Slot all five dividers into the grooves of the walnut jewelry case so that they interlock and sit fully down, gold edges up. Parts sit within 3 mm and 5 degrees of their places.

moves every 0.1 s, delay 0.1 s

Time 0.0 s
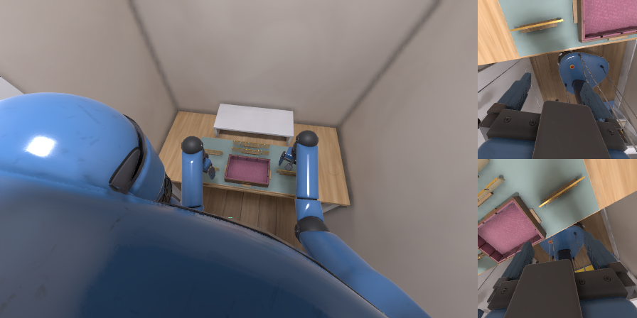C561 R568687343500600500588500453094e561643264 L461687336500600501588500453094e463654260

hold
B502501502
B506504507
B512508513
B518511520
B524514525
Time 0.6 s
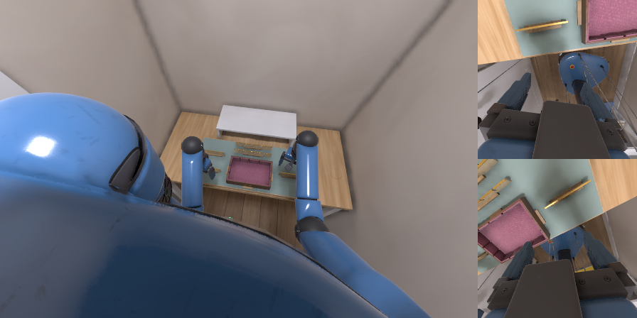C561 R567686343500600501588500453094e561643264 L461686336500600501588501453094e463654260

B528517530
B531520534
B533521537
B534522538
B534522538
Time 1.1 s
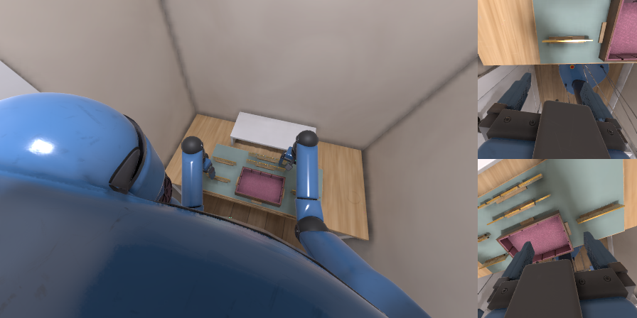C561 R567687342500600500588500453094e562643261 L461687336500600501588500453094e463654258

B533521537
B531520535
B528518531
B524515527
B519512521
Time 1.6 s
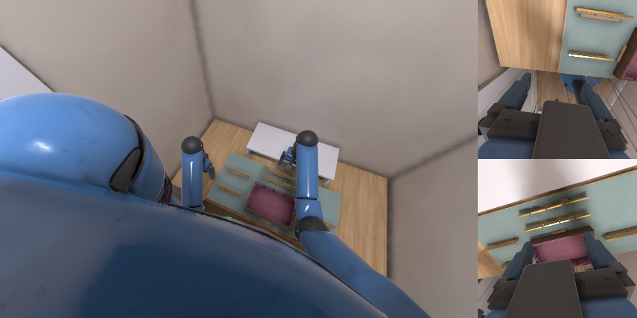C561 R568687342500600500588500453094e562643261 L461687335500600500588500453094e463654257

B514508515
B508504508
hold
hold
hold
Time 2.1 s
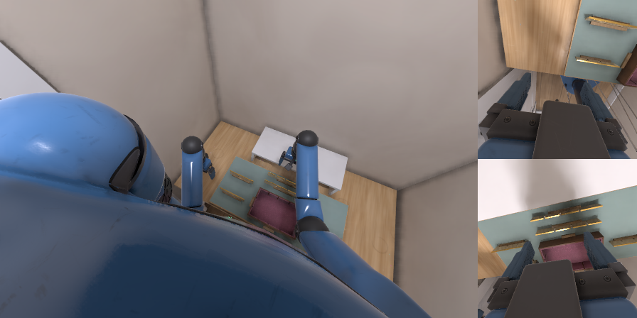C561 R568687342500600500588500453094e561643264 L461687335500600500588500453094e463654259

hold
hold
hold
R500503500500498500460
R500506498500495500460
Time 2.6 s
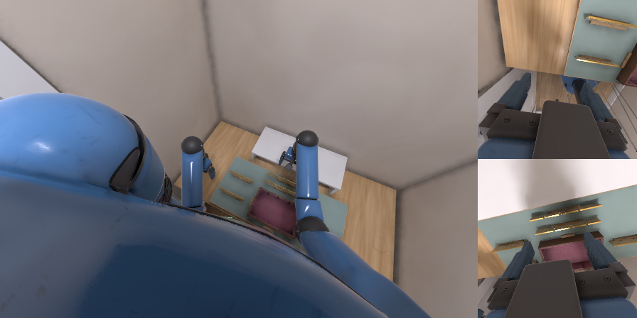C561 R568687342500600500589500454094e561643264 L461687336500600501588500453094e463654259

R500513494500487500460
R500520492500478500460
R500524490500471500461
R499525489500466500500
R499526488500463500500
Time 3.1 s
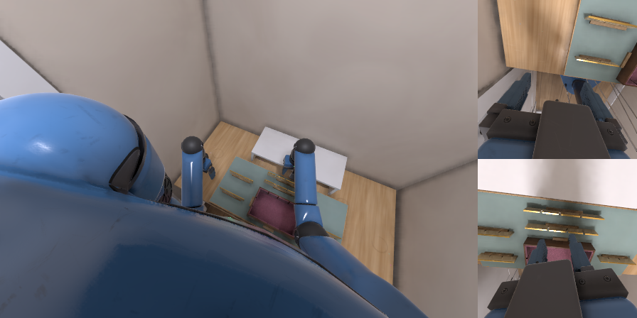C561 R567697339500600500600500490035e561645261 L461687336500600501588500453094e463654260

R499526488500462500500
R499525488501462500500
R499526488500463500500
R500525490500463500500
R500524492500464500500
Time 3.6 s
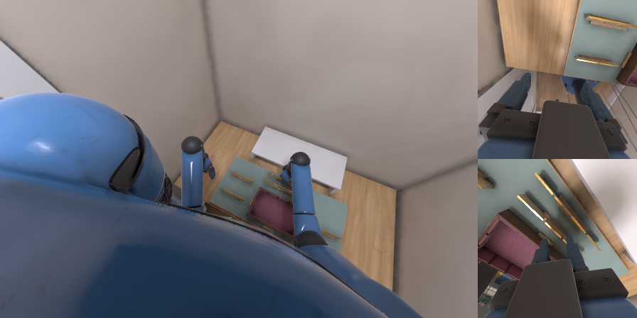C561 R567711332500600500581500558032e561648254 L461687336500600501588500453094e463654260

R500518495500468500500
R500511498500474500500
R500505499501484500500
R500501499501492500500
R500500500500497500500
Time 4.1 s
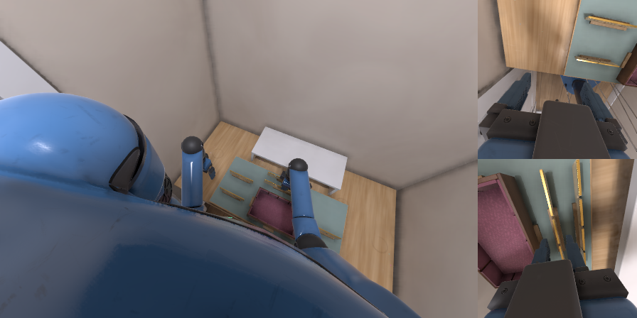C561 R567719330500600500546500589032e560649251 L461687336500600501588500453094e463654259

hold
hold
R500501500
R499504499
R499512499
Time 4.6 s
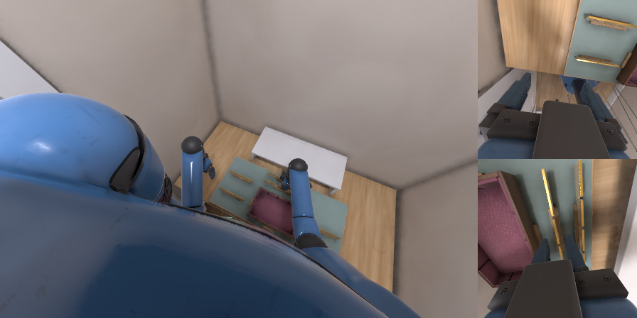C561 R567719330500600500545500589032e560649252 L461687336500600501588500453094e463654260

R500518499
R500521500
R500520501500500500468
R500513500
R500507500
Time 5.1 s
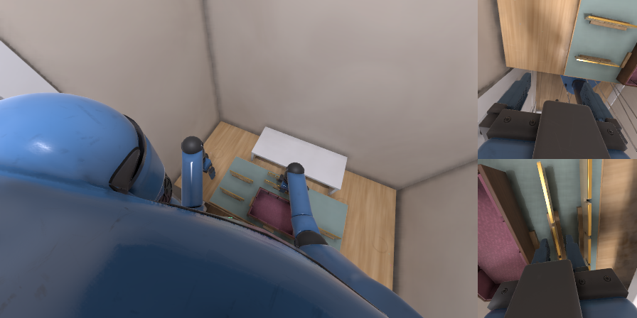C561 R567729330500600500545500589032e561648254 L461687336500600501588500453094e463654260

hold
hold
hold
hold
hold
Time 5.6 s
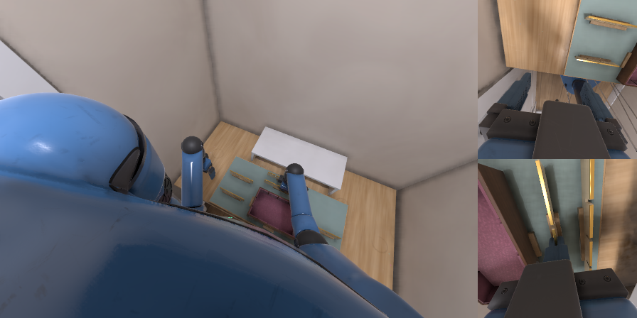C561 R567730330500600500545500589003e561648254 L461687336500600501588500453094e463654260

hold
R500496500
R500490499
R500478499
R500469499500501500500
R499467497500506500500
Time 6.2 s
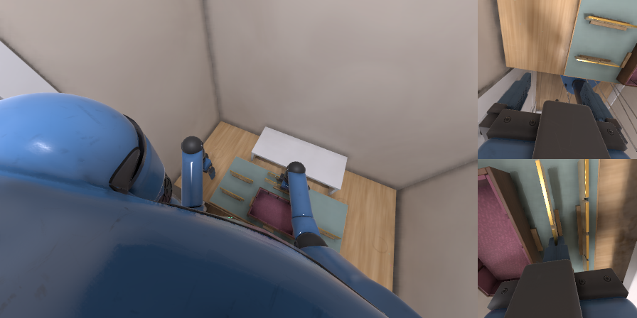C561 R567723330500600500545500589004e560648252 L461687336500600501588500453094e463654260

R498472493500513500500
R496483489500521500500
R494493485499529500500
R494499482499534500500
R494500481500536500500
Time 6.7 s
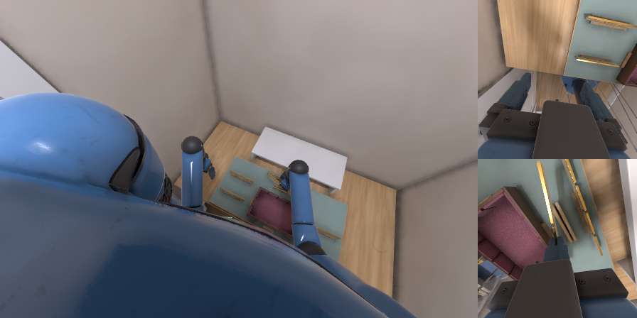C561 R565713325500600500575500566003e560651246 L461687336500600501588500453094e463654260

R493500481500537500500
R493500481500537500500
R493500480500537501500
R493500480500537501500
R493500481500537500500
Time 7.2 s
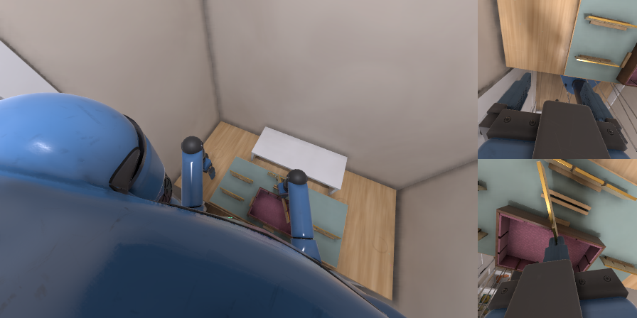C561 R561713314500600500600500501003e558653235 L461687336500600501588500453094e463654260

R493500481500538500500
R494500481500537500500
R494500482500537500500
R494500484500537500500
R495500488500537501500
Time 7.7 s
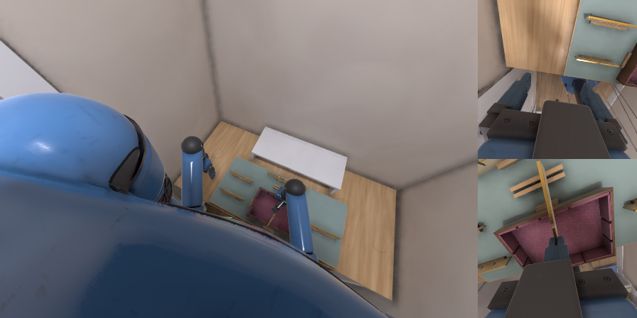C561 R558713304500600501576500435003e558654224 L461687336500600501588500453094e463654260

R497500492500537501500
R499500497500537500500
R500500499499537500500
R500500500499537500500
R500502500500537500500
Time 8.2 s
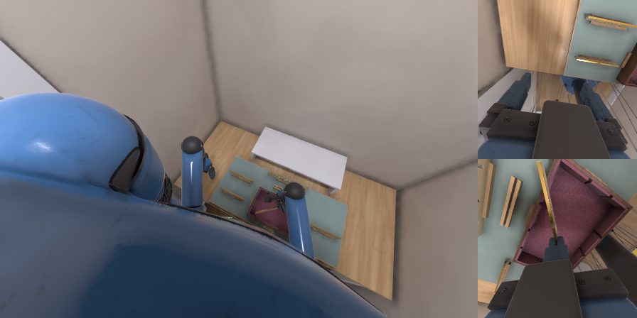C561 R557713301500600500516500401003e558654221 L461687336500600501588500453094e463654260

R500503500501536500500
R500505499500531500500
R500505499500525500500
R500504500500516500500
R500502500500508500500
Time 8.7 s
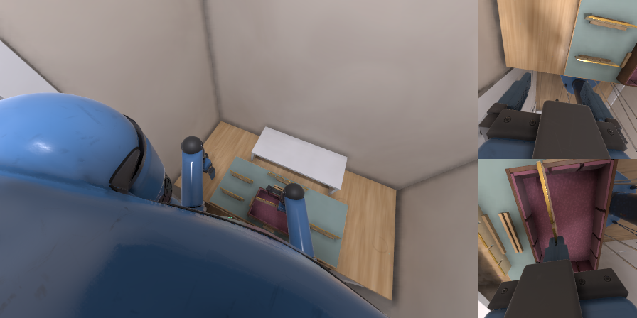C561 R557716301500600500459500409003e558655221 L461687336500600501588500453094e463654260

hold
hold
R500499500500500500500
R500499500501501501500
hold
R500501499
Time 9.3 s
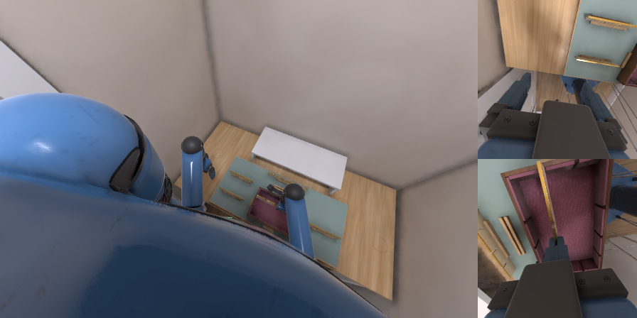C561 R557716301499600501455500411003e558654221 L461687336500600501588500453094e463654260

R500503499
R500505500
R500507500
R500510500500500501500
R500513500
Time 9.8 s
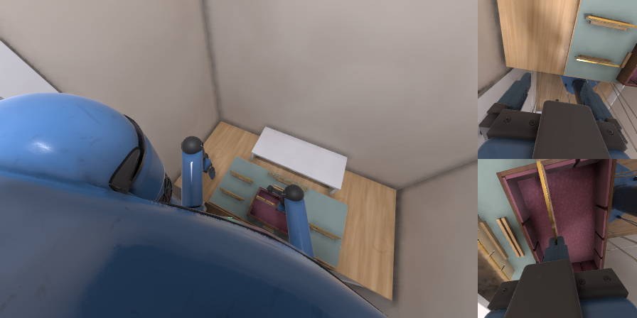C561 R557719301499600501455500411003e558654220 L461687336500600501588500453094e463654260

R500514500
R500514500
R500513500
R500510500
R500507500500500500529
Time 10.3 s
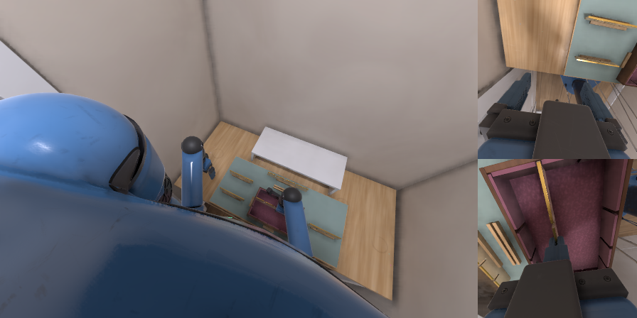C561 R557726301498600501455500411003e558654221 L461687336500600501588500453094e463654260

hold
R500502500
hold
R501501500
hold
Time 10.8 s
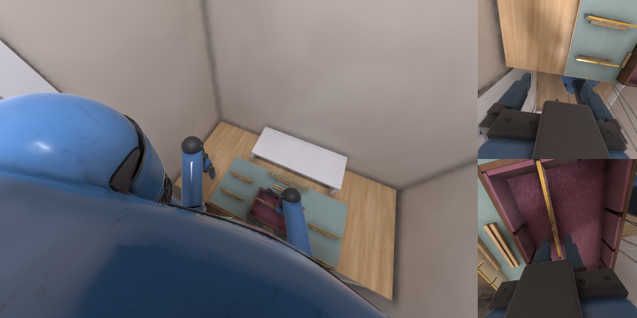C561 R557728301499600501455500411032e558654222 L461687336500600501588500453094e463654260

hold
hold
hold
R500495500
R500489500
R500482500
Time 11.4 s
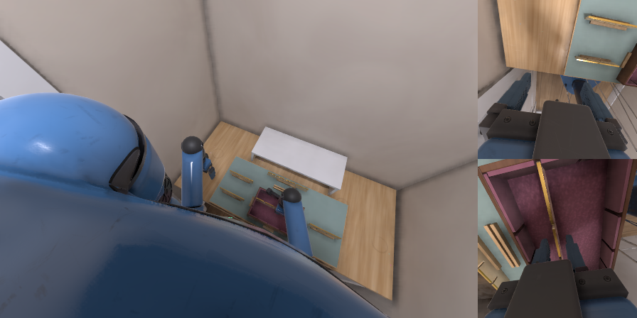C561 R557727301498600501455500411032e558654222 L461687336500600501588500453094e463654260

R501478502500500499500
R505483509
R510492520
R517497535
R524499548499500499500
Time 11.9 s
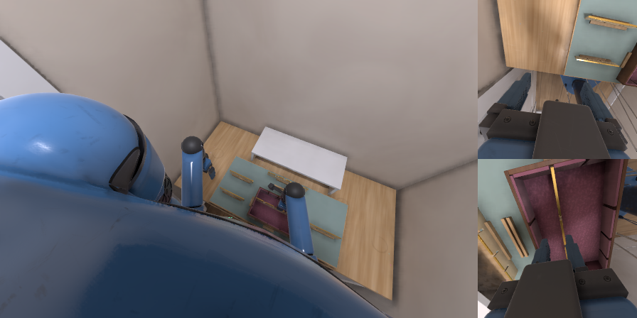C561 R559719305499600501455500411032e558654225 L461687336500600501588500453094e463654260

R528500556
R529500558
R525499550
R520498540
R512499525
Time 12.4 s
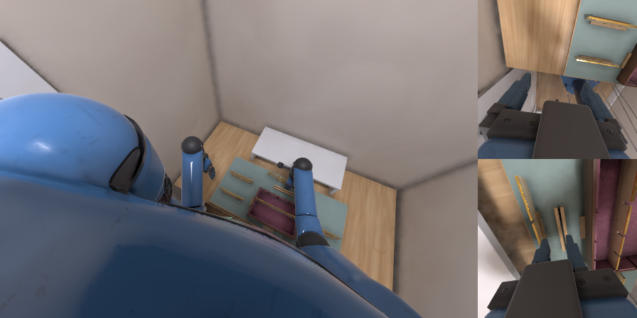C561 R573719333500600499455499411032e563647255 L461687336500600501588500453094e463654259

R506499512
R502499503
hold
hold
hold
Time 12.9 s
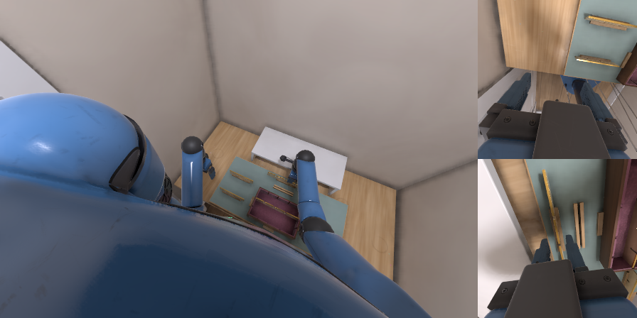C561 R577718341500600500455500411032e565643264 L461687336500600501588500453094e463654260

R500502500
R500505500
R499512500
R499518499
R500521499
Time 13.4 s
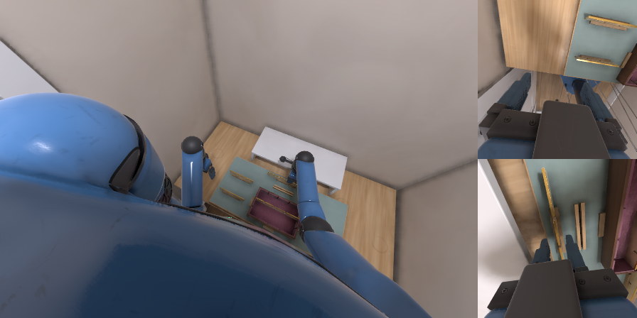C561 R577721341500600500455500411032e565643264 L461687336500600501588500453094e463654260

R500520500500499500468
R500514500
R500507500
hold
R500500500
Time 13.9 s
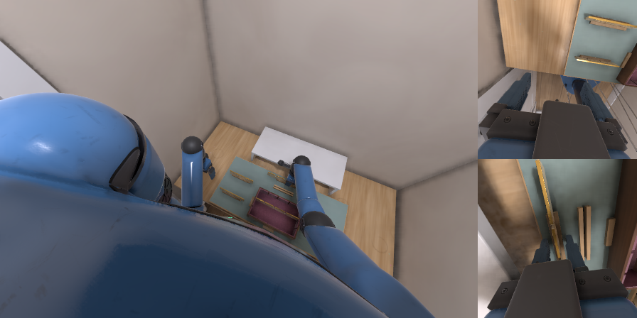C561 R577730341500600500456500410032e565640268 L461687336500600501588500453094e463654259

hold
hold
hold
hold
R500496500 L502502499500502500460
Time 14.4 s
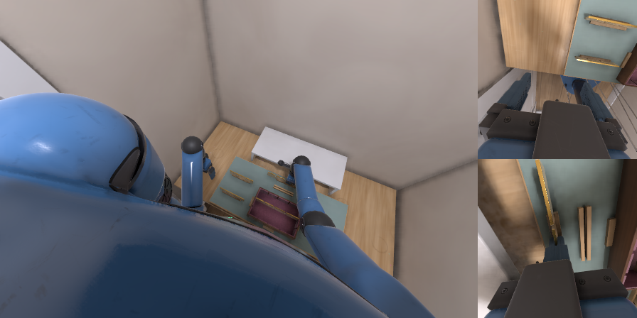C561 R577730341500600500455500410003e565640268 L461687336500600501588500453094e463654260

R500490500 L504506498500505500460
R500478499 L511513495500513500460
R499468497 L518520492500521500500
R495468489 L525524489500528500500
R490473480 L529525487500533500460
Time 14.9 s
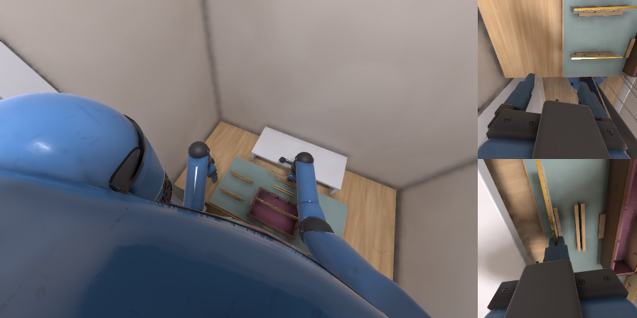C561 R576719340500600500455500410003e565643263 L467694333500600500574500433074e462653256

R483484467 L531525487500536500465
R476494454 L531526487500537499500
R472499446 L531526487500537499500
R470500443 L530526487500536499500
R470503441 L526525489500536499500
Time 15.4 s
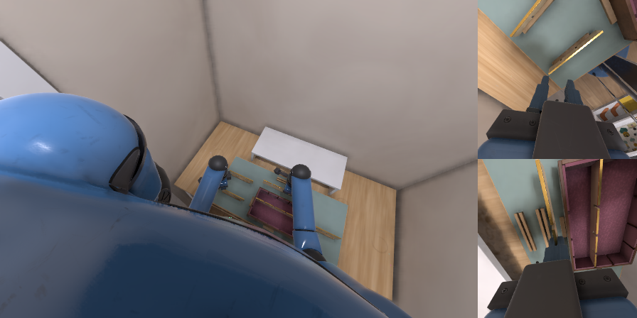C561 R565713318500600500455501410003e560652241 L484709326499600500514500401031e456652252

R472505443500501501500 L521524492501535499500
R476506451 L513518496501531500500
R480506461 L506511498500525500500
R487505475499500500500 L502505500500515499500
R493503487 L500501500500507499500
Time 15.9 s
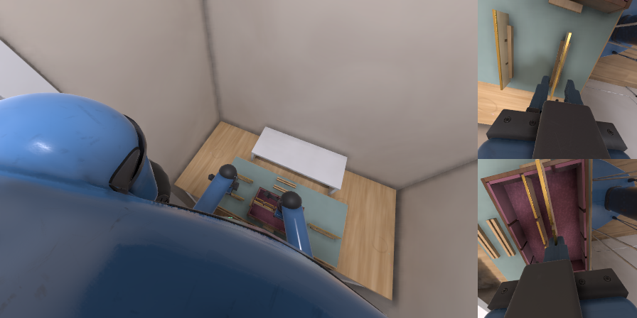C561 R552716292500600501455501411003e558654213 L492719324500600501459501409031e453652254

L500500500500503500500
hold
hold
hold
R500501499 L500501500
R500503499 L500505500
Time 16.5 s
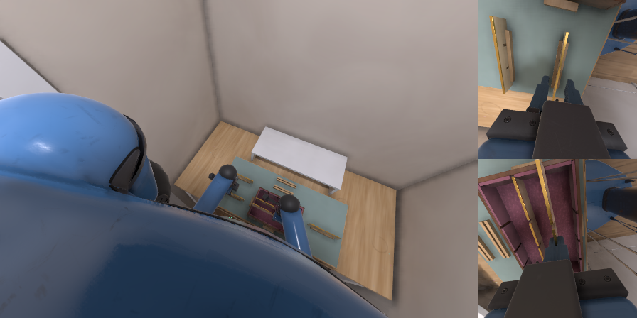C561 R551716290500600500455500411003e559654210 L492719323500600501455501411031e453652254

R500505500 L500512499
R500506500 L501518499
R500508500 L500521500
R500510500 L500520500500500500468
R500512500 L500514500
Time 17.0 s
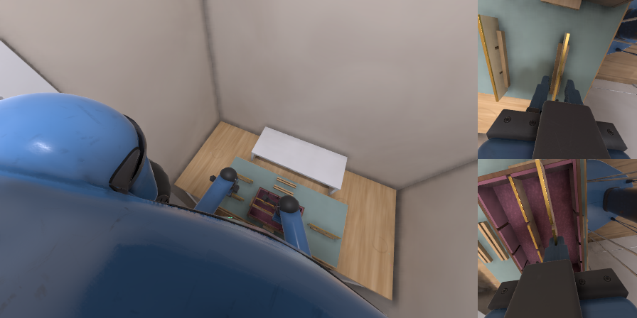C561 R551719290500600500455500411003e559654210 L493726323500600501455501411031e453653255

R500514500 L500507500
R500514500
R500513500
R500510500
R500507500500500500529
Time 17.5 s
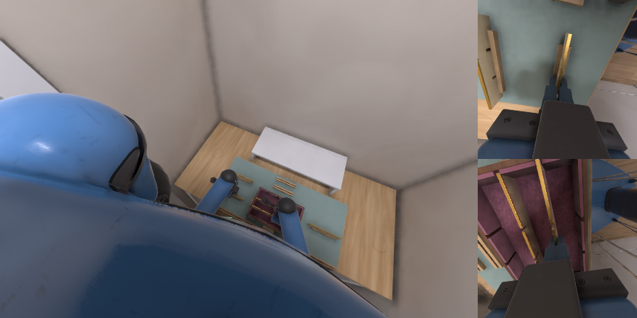C561 R551727290500600500455500411003e559654211 L493730323500600501455501411003e454653255

R500504500
hold
hold
hold
hold
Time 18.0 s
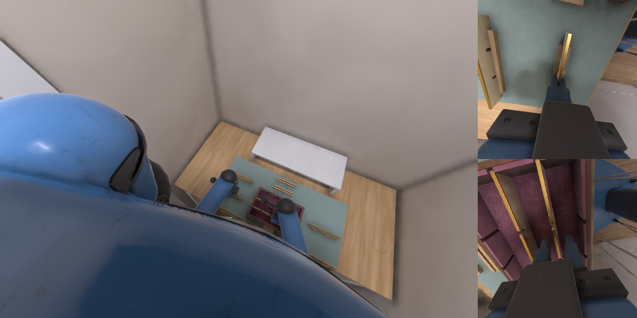C561 R551729290500600500455500411032e559654212 L493730323500600501455501411002e454653255

hold
hold
R500495500 L500496500
R500489500 L500490500
R501481499 L501478500
R503476499 L502468499500499500500
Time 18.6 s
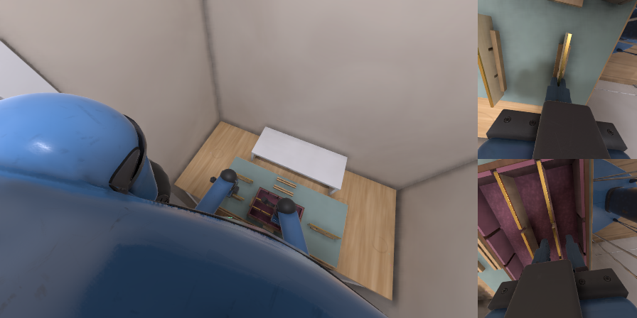C561 R551727290500600500455500411032e559654211 L493728323500600501455501411002e454653255

R511481497 L507468496499494500500
R522490494 L514473493499489500500
R538496490 L526483488499481500500
R553499487 L536494484500473500500
R562500485 L541499481500469500500
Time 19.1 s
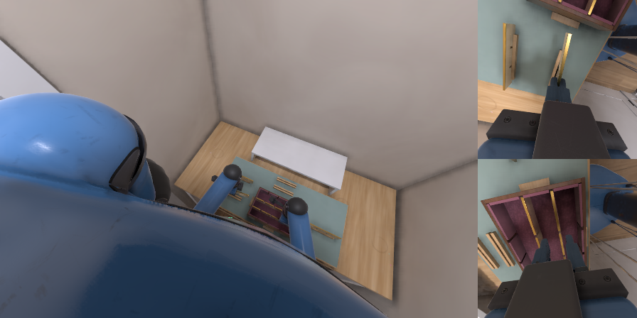C561 R561719287500600500455500411032e557654208 L500714320500600501472500404002e452653256

R567500484 L544500480499467499500
R568500483 L545500480499466499500
R566500483 L545500480500466499500
R557500486 L545500479500465499500
R546500488 L545501479499465499500
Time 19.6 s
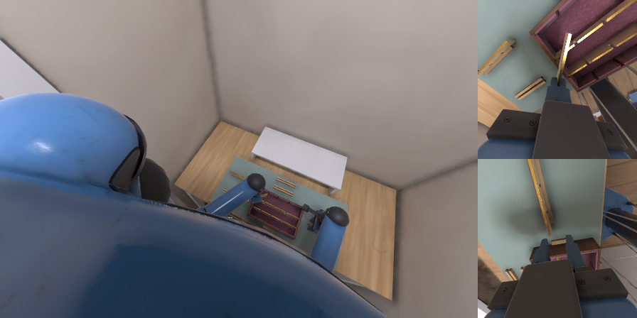C561 R597719278499600500455500411032e553654212 L523713309500600501533501406002e456654266

R530500492 L544502480499466499500
R515500497 L541503482499467500500
R505500499 L532505485500471500500
L522506490500477499500
R500499500 L511504495500486499500
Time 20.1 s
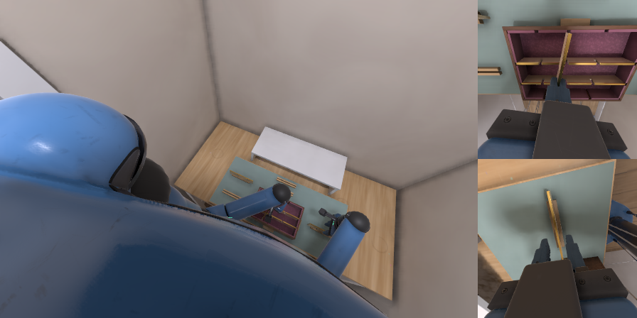C561 R610719275500600500455500411032e555654217 L545715299499600501582501443002e470654273

L504502498500493499500
L501501499500497500500
hold
hold
hold
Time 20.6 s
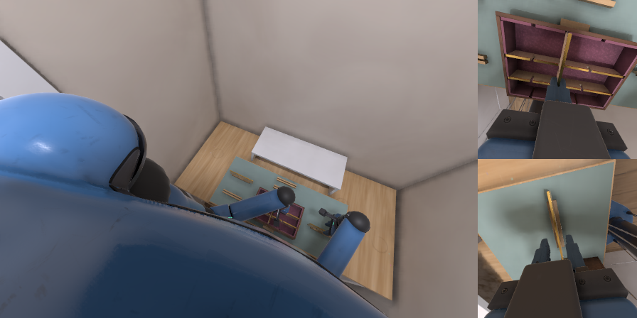C561 R611719275500600500455500411032e556654218 L549716298500600501589501455002e473654273

R500502500 L500501500
R499505500 L501503501
R499512500 L501505501
R500518500 L500505500
R500521500 L500507500
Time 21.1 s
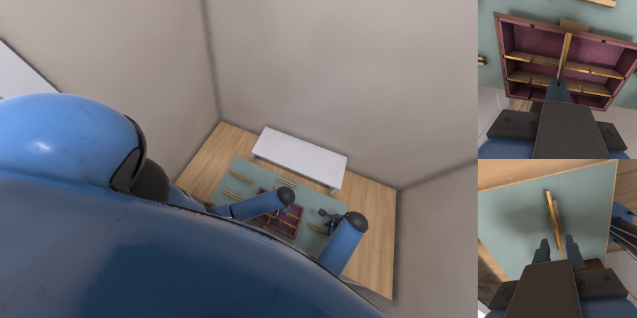C561 R611721275500600500455500411032e556654218 L549718298500600500589501455002e473654274

R500520499500499500468 L500511500
R500514499 L500513500
R500507500 L500514500
L500514500500500499500
L500513500
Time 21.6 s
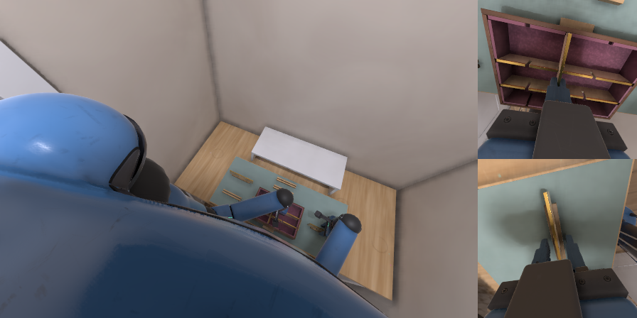C561 R611730275500600500455500410029e557654219 L549724298499600500589501455002e474654274

L499510499
L500507500500500500529
L500504500
L500501500
L500501500
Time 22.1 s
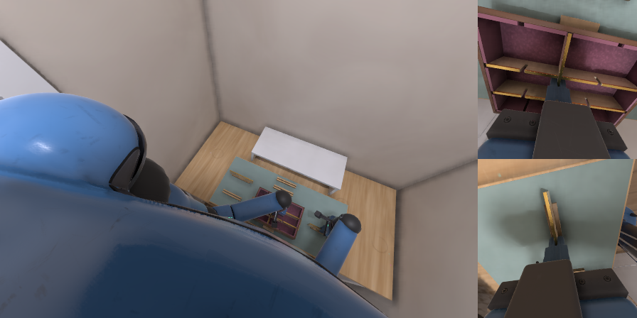C561 R611730275500600500456500410003e557654219 L549729298500600500589500455002e474654274

hold
hold
hold
hold
hold
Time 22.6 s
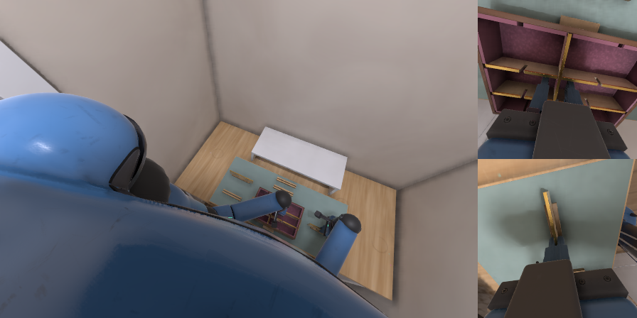C561 R611730275500600500456500410003e557654219 L549729298500600500589500455031e474654274

R500496500 L500495500
R500490500 L500489500
R499479500 L500480500
R498469500500499500500 L498475501500499500500
R492467502500495500500 L494480506500494500500
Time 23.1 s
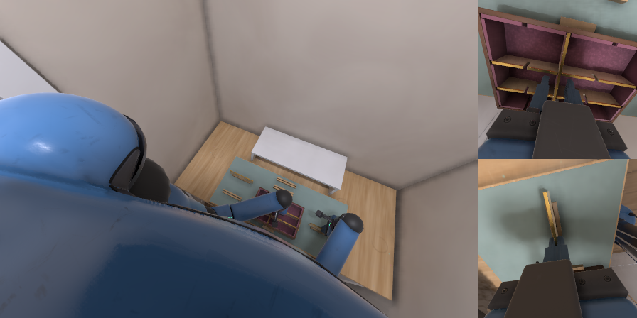C561 R611725275500600500455500410003e556654218 L549724298500600500589500455031e473654274

R485472505500489500500 L490489513500488500500
R474483509500480500500 L483496523500480500500
R465493512500473501500 L476499531500474500500
R459498514500469501500 L471500536500469500500
R456500515500467500500 L470500538500467500500
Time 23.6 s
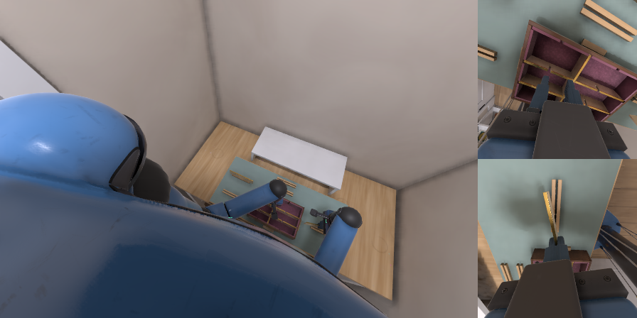C561 R600713279500600500483500401003e553654213 L541718308500600500599500483031e469654273

R455500515500466500500 L469500539500466500500
R456500515500466501500 L469499539500466501500
R457500515500466501500 L470500539500466501500
R458501515500466501500 L470500539501466500500
R465503512500466501500 L470500539501466500500
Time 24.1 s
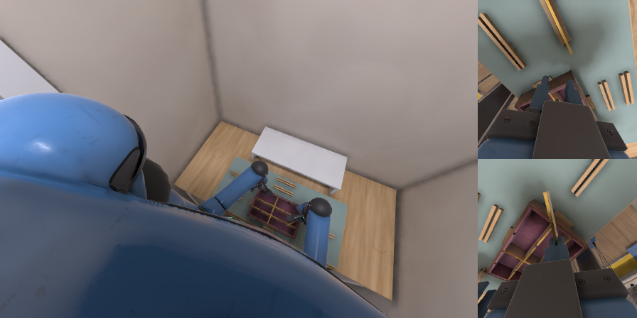C561 R576713287501600500545499411003e555654209 L524718329500600499589500546031e467654274

R473504509500467501500 L471500537501467501500
R484505506500471501500 L476500531500471501500
R493505503500477501500 L483499523500477500500
R498504501501486501500 L490499514501486501500
R499502500501493500500 L496500506501493501500
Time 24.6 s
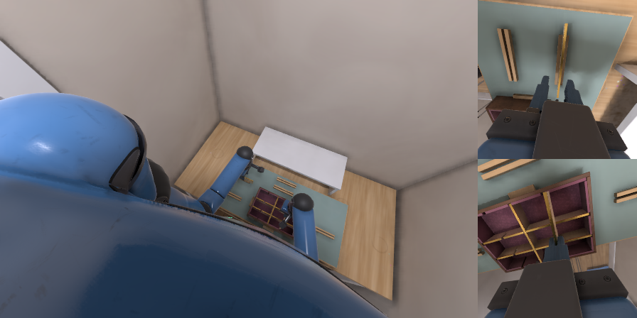C561 R563715291500600500586500450003e557654211 L510718347501600499550500587031e468654279

R500501499 L499500502
hold
hold
hold
R500501501 L500502500
R499503500 L500505500
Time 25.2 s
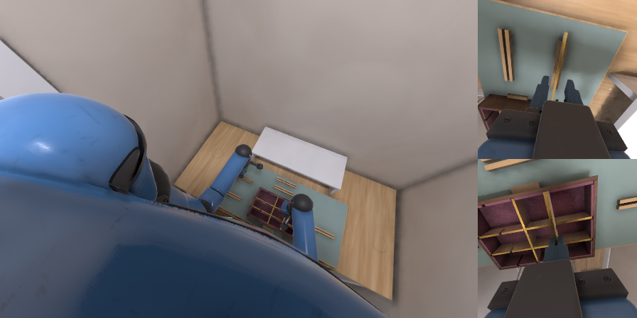C561 R563716291500600500589500455003e557654211 L509718348500600500545500589031e468654280

R499505500 L500511500
R500506500 L500518500
R500507500 L500521500
R500510500 L500520500500500500468
R500513500 L500514499
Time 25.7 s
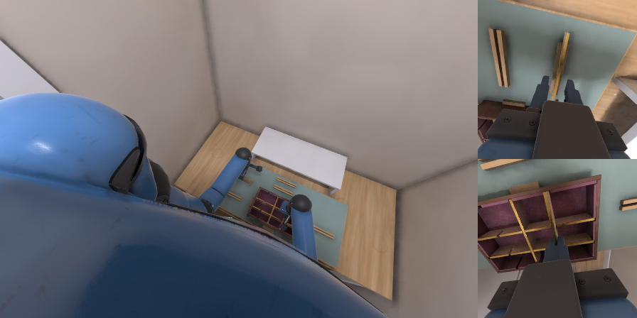C561 R563719291500600500589500455003e557654211 L509726349500600500545500589031e469654281

R500514500 L500507499
R500514500 L500502500
R500513499
R500510499
R500507500500500500529
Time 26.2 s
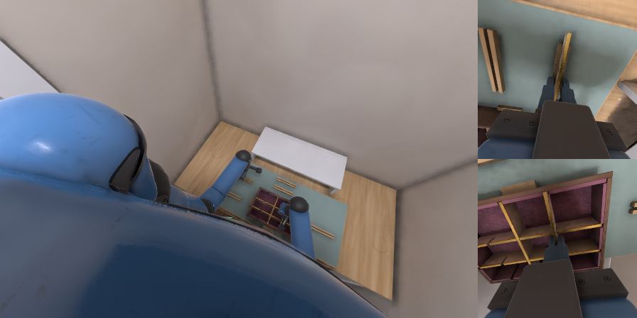C561 R563727291500600500589500455003e557654212 L509730348500600500545500589007e469654281

R500504500
hold
hold
hold
R500500500
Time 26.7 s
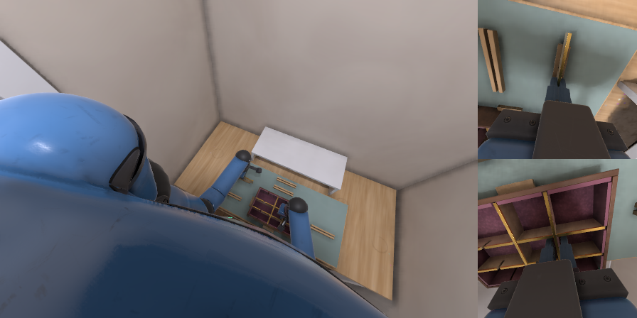C561 R563729291500600500589500455021e557654213 L509730348500600500545500589002e469654281

hold
hold
R500496500 L500496500
R500490500 L500490500
R500477499 L500479499
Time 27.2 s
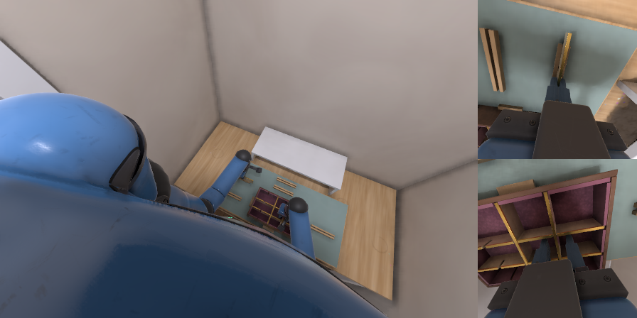C561 R563728291500600500589500455032e557654212 L509729348500600500545500589002e469654281

R502464499500500500540 L501469498500501500500
R511456496500500500540 L504468493500506500500
R523454492499500500540 L508472487500512500500
R538461486499500500540 L514483477499519500500
R551472482500500500540 L519494468499526500500
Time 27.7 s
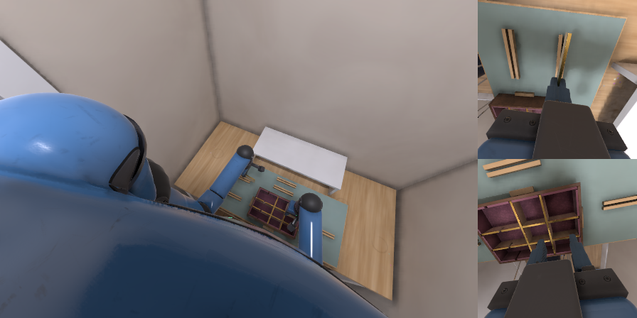C561 R570707289500600500589500455052e557654210 L512714344500600501556499583002e468654278

R558485479500500500535 L523499462500531500500
R560495478 L524500460500533500500
R561499479499500499500 L525500460499534500500
R559500480 L524500460499534500500
R550500483 L524500460499534500500
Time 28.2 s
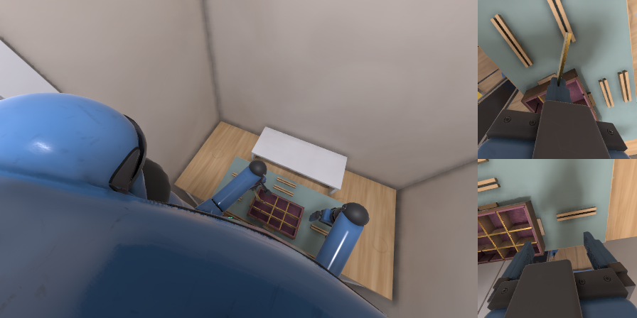C561 R602701278499600501589501455094e553654214 L525713323500600500593500536002e464654272

R538500486 L523501461499534500500
R523500491 L520502466499534499500
R510500496 L516504474499533499500
L510505484500529500500
L505505492500523500500
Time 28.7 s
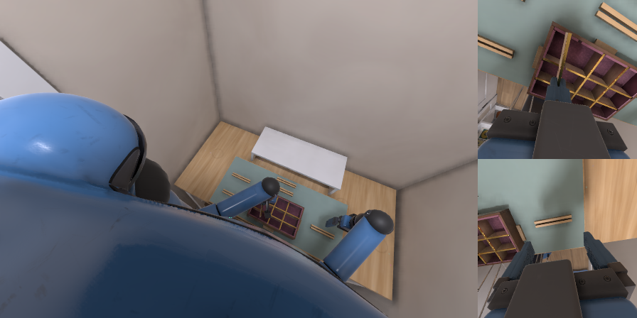C561 R616701273499600500589501455094e557655220 L535714306500600500596500473002e463655271

L501504498499514499500
L500503500500507500500
L500501500500503500500
hold
hold
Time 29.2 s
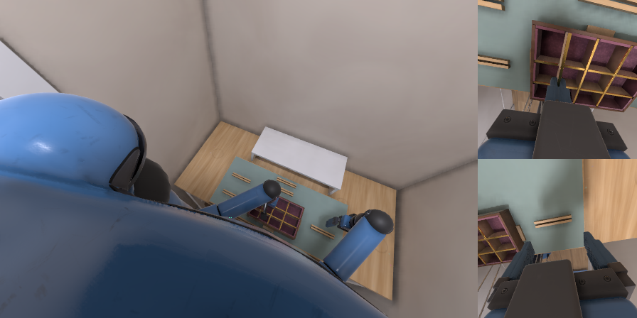C561 R616701273500600500589500455094e557654219 L536716304500600500589500455002e463654271

hold
L500501500
L500503500
L500504500
L500505500
L500508500
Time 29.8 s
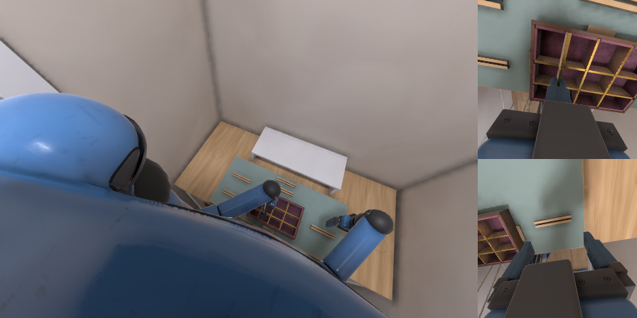C561 R616701273500600500589500455094e557654219 L536717304500600500589500455002e463654271

L500510499
L500512500
L500514500
L500514500
L500513500
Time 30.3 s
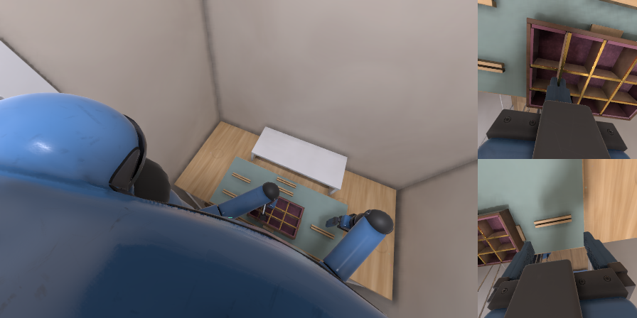C561 R616701273500600500589500455094e557654220 L536723304500600500589500455002e464654271

L500510500
L500507500500499500529
L500504500
hold
hold
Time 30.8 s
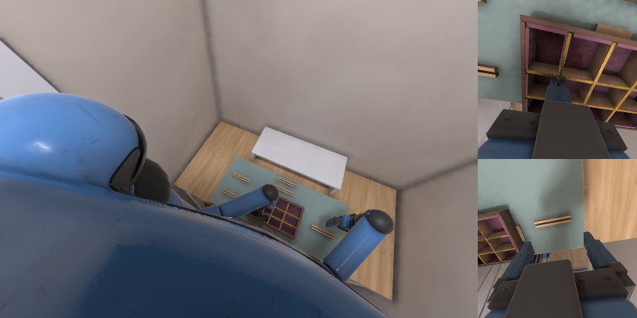C561 R616701273500600500589500455094e557655220 L536728304500600500590500456002e465654271

hold
L500500500
hold
hold
L500496500
L500490500
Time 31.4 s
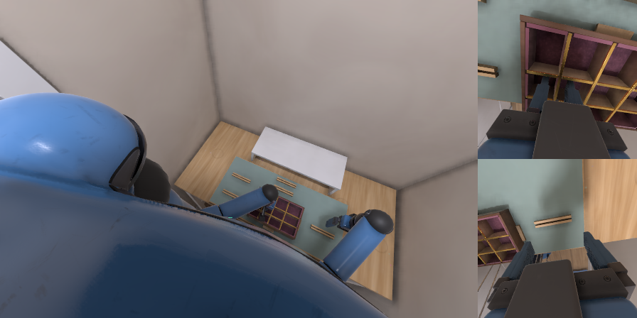C561 R616701273500600500589500455094e557654220 L536729304500600500590500456031e465654271

L499477500
L498464502500500500540
L492457509500500500540
L484455518500500500540
L473461530500500501540
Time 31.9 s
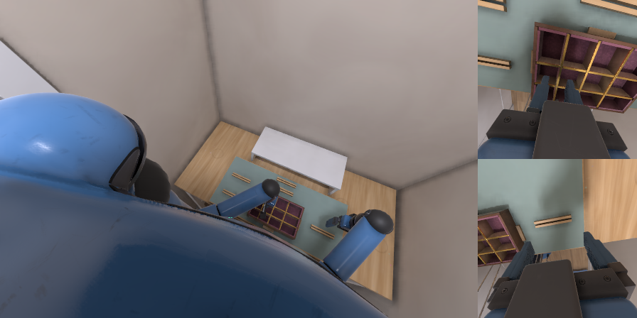C561 R616701273500600500589500455094e557655220 L535714306501600500590499456035e463655270

L464472539500500501540
L462485542500500501529
L465495539
L474499528
L485500516
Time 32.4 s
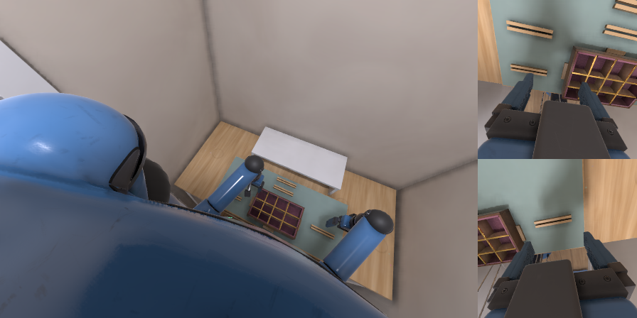C561 R616701273500600500589500455094e557654219 L517701325501600500590499456093e462654269

L493500507
hold
hold
L500500501
R500500500
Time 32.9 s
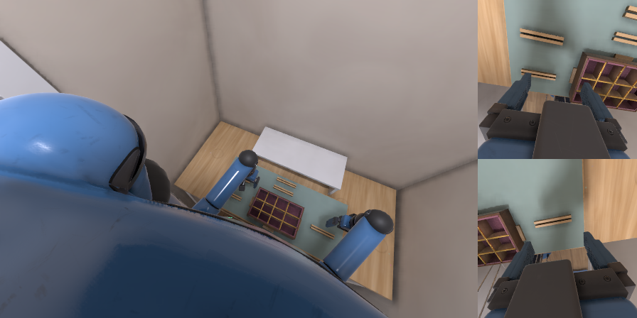C561 R616701273500600500589500455094e557655220 L513701330500600500590500456093e462655270

hold
hold
hold
hold
hold
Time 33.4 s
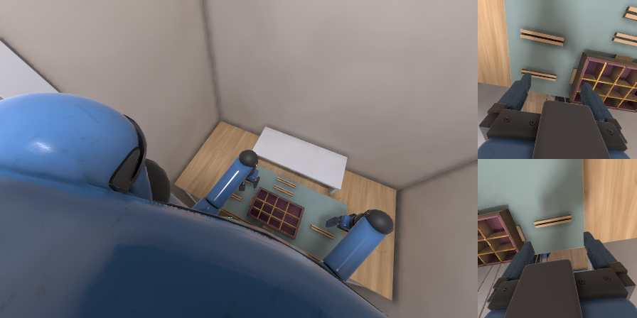C561 R616701273500600500589500455094e557654219 L513701330500600500590500456093e462654270

hold
hold
hold
hold
hold
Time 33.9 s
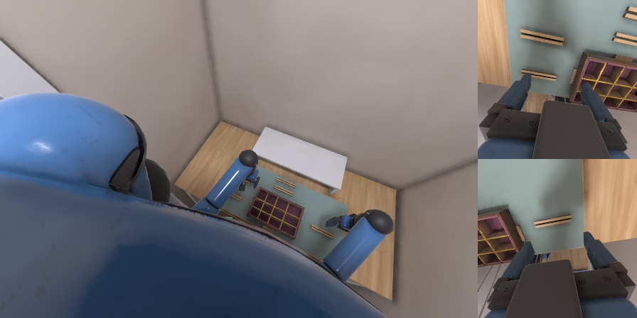C561 R616701273500600500589500455094e557654220 L513701330500600500590500456093e462654270

done
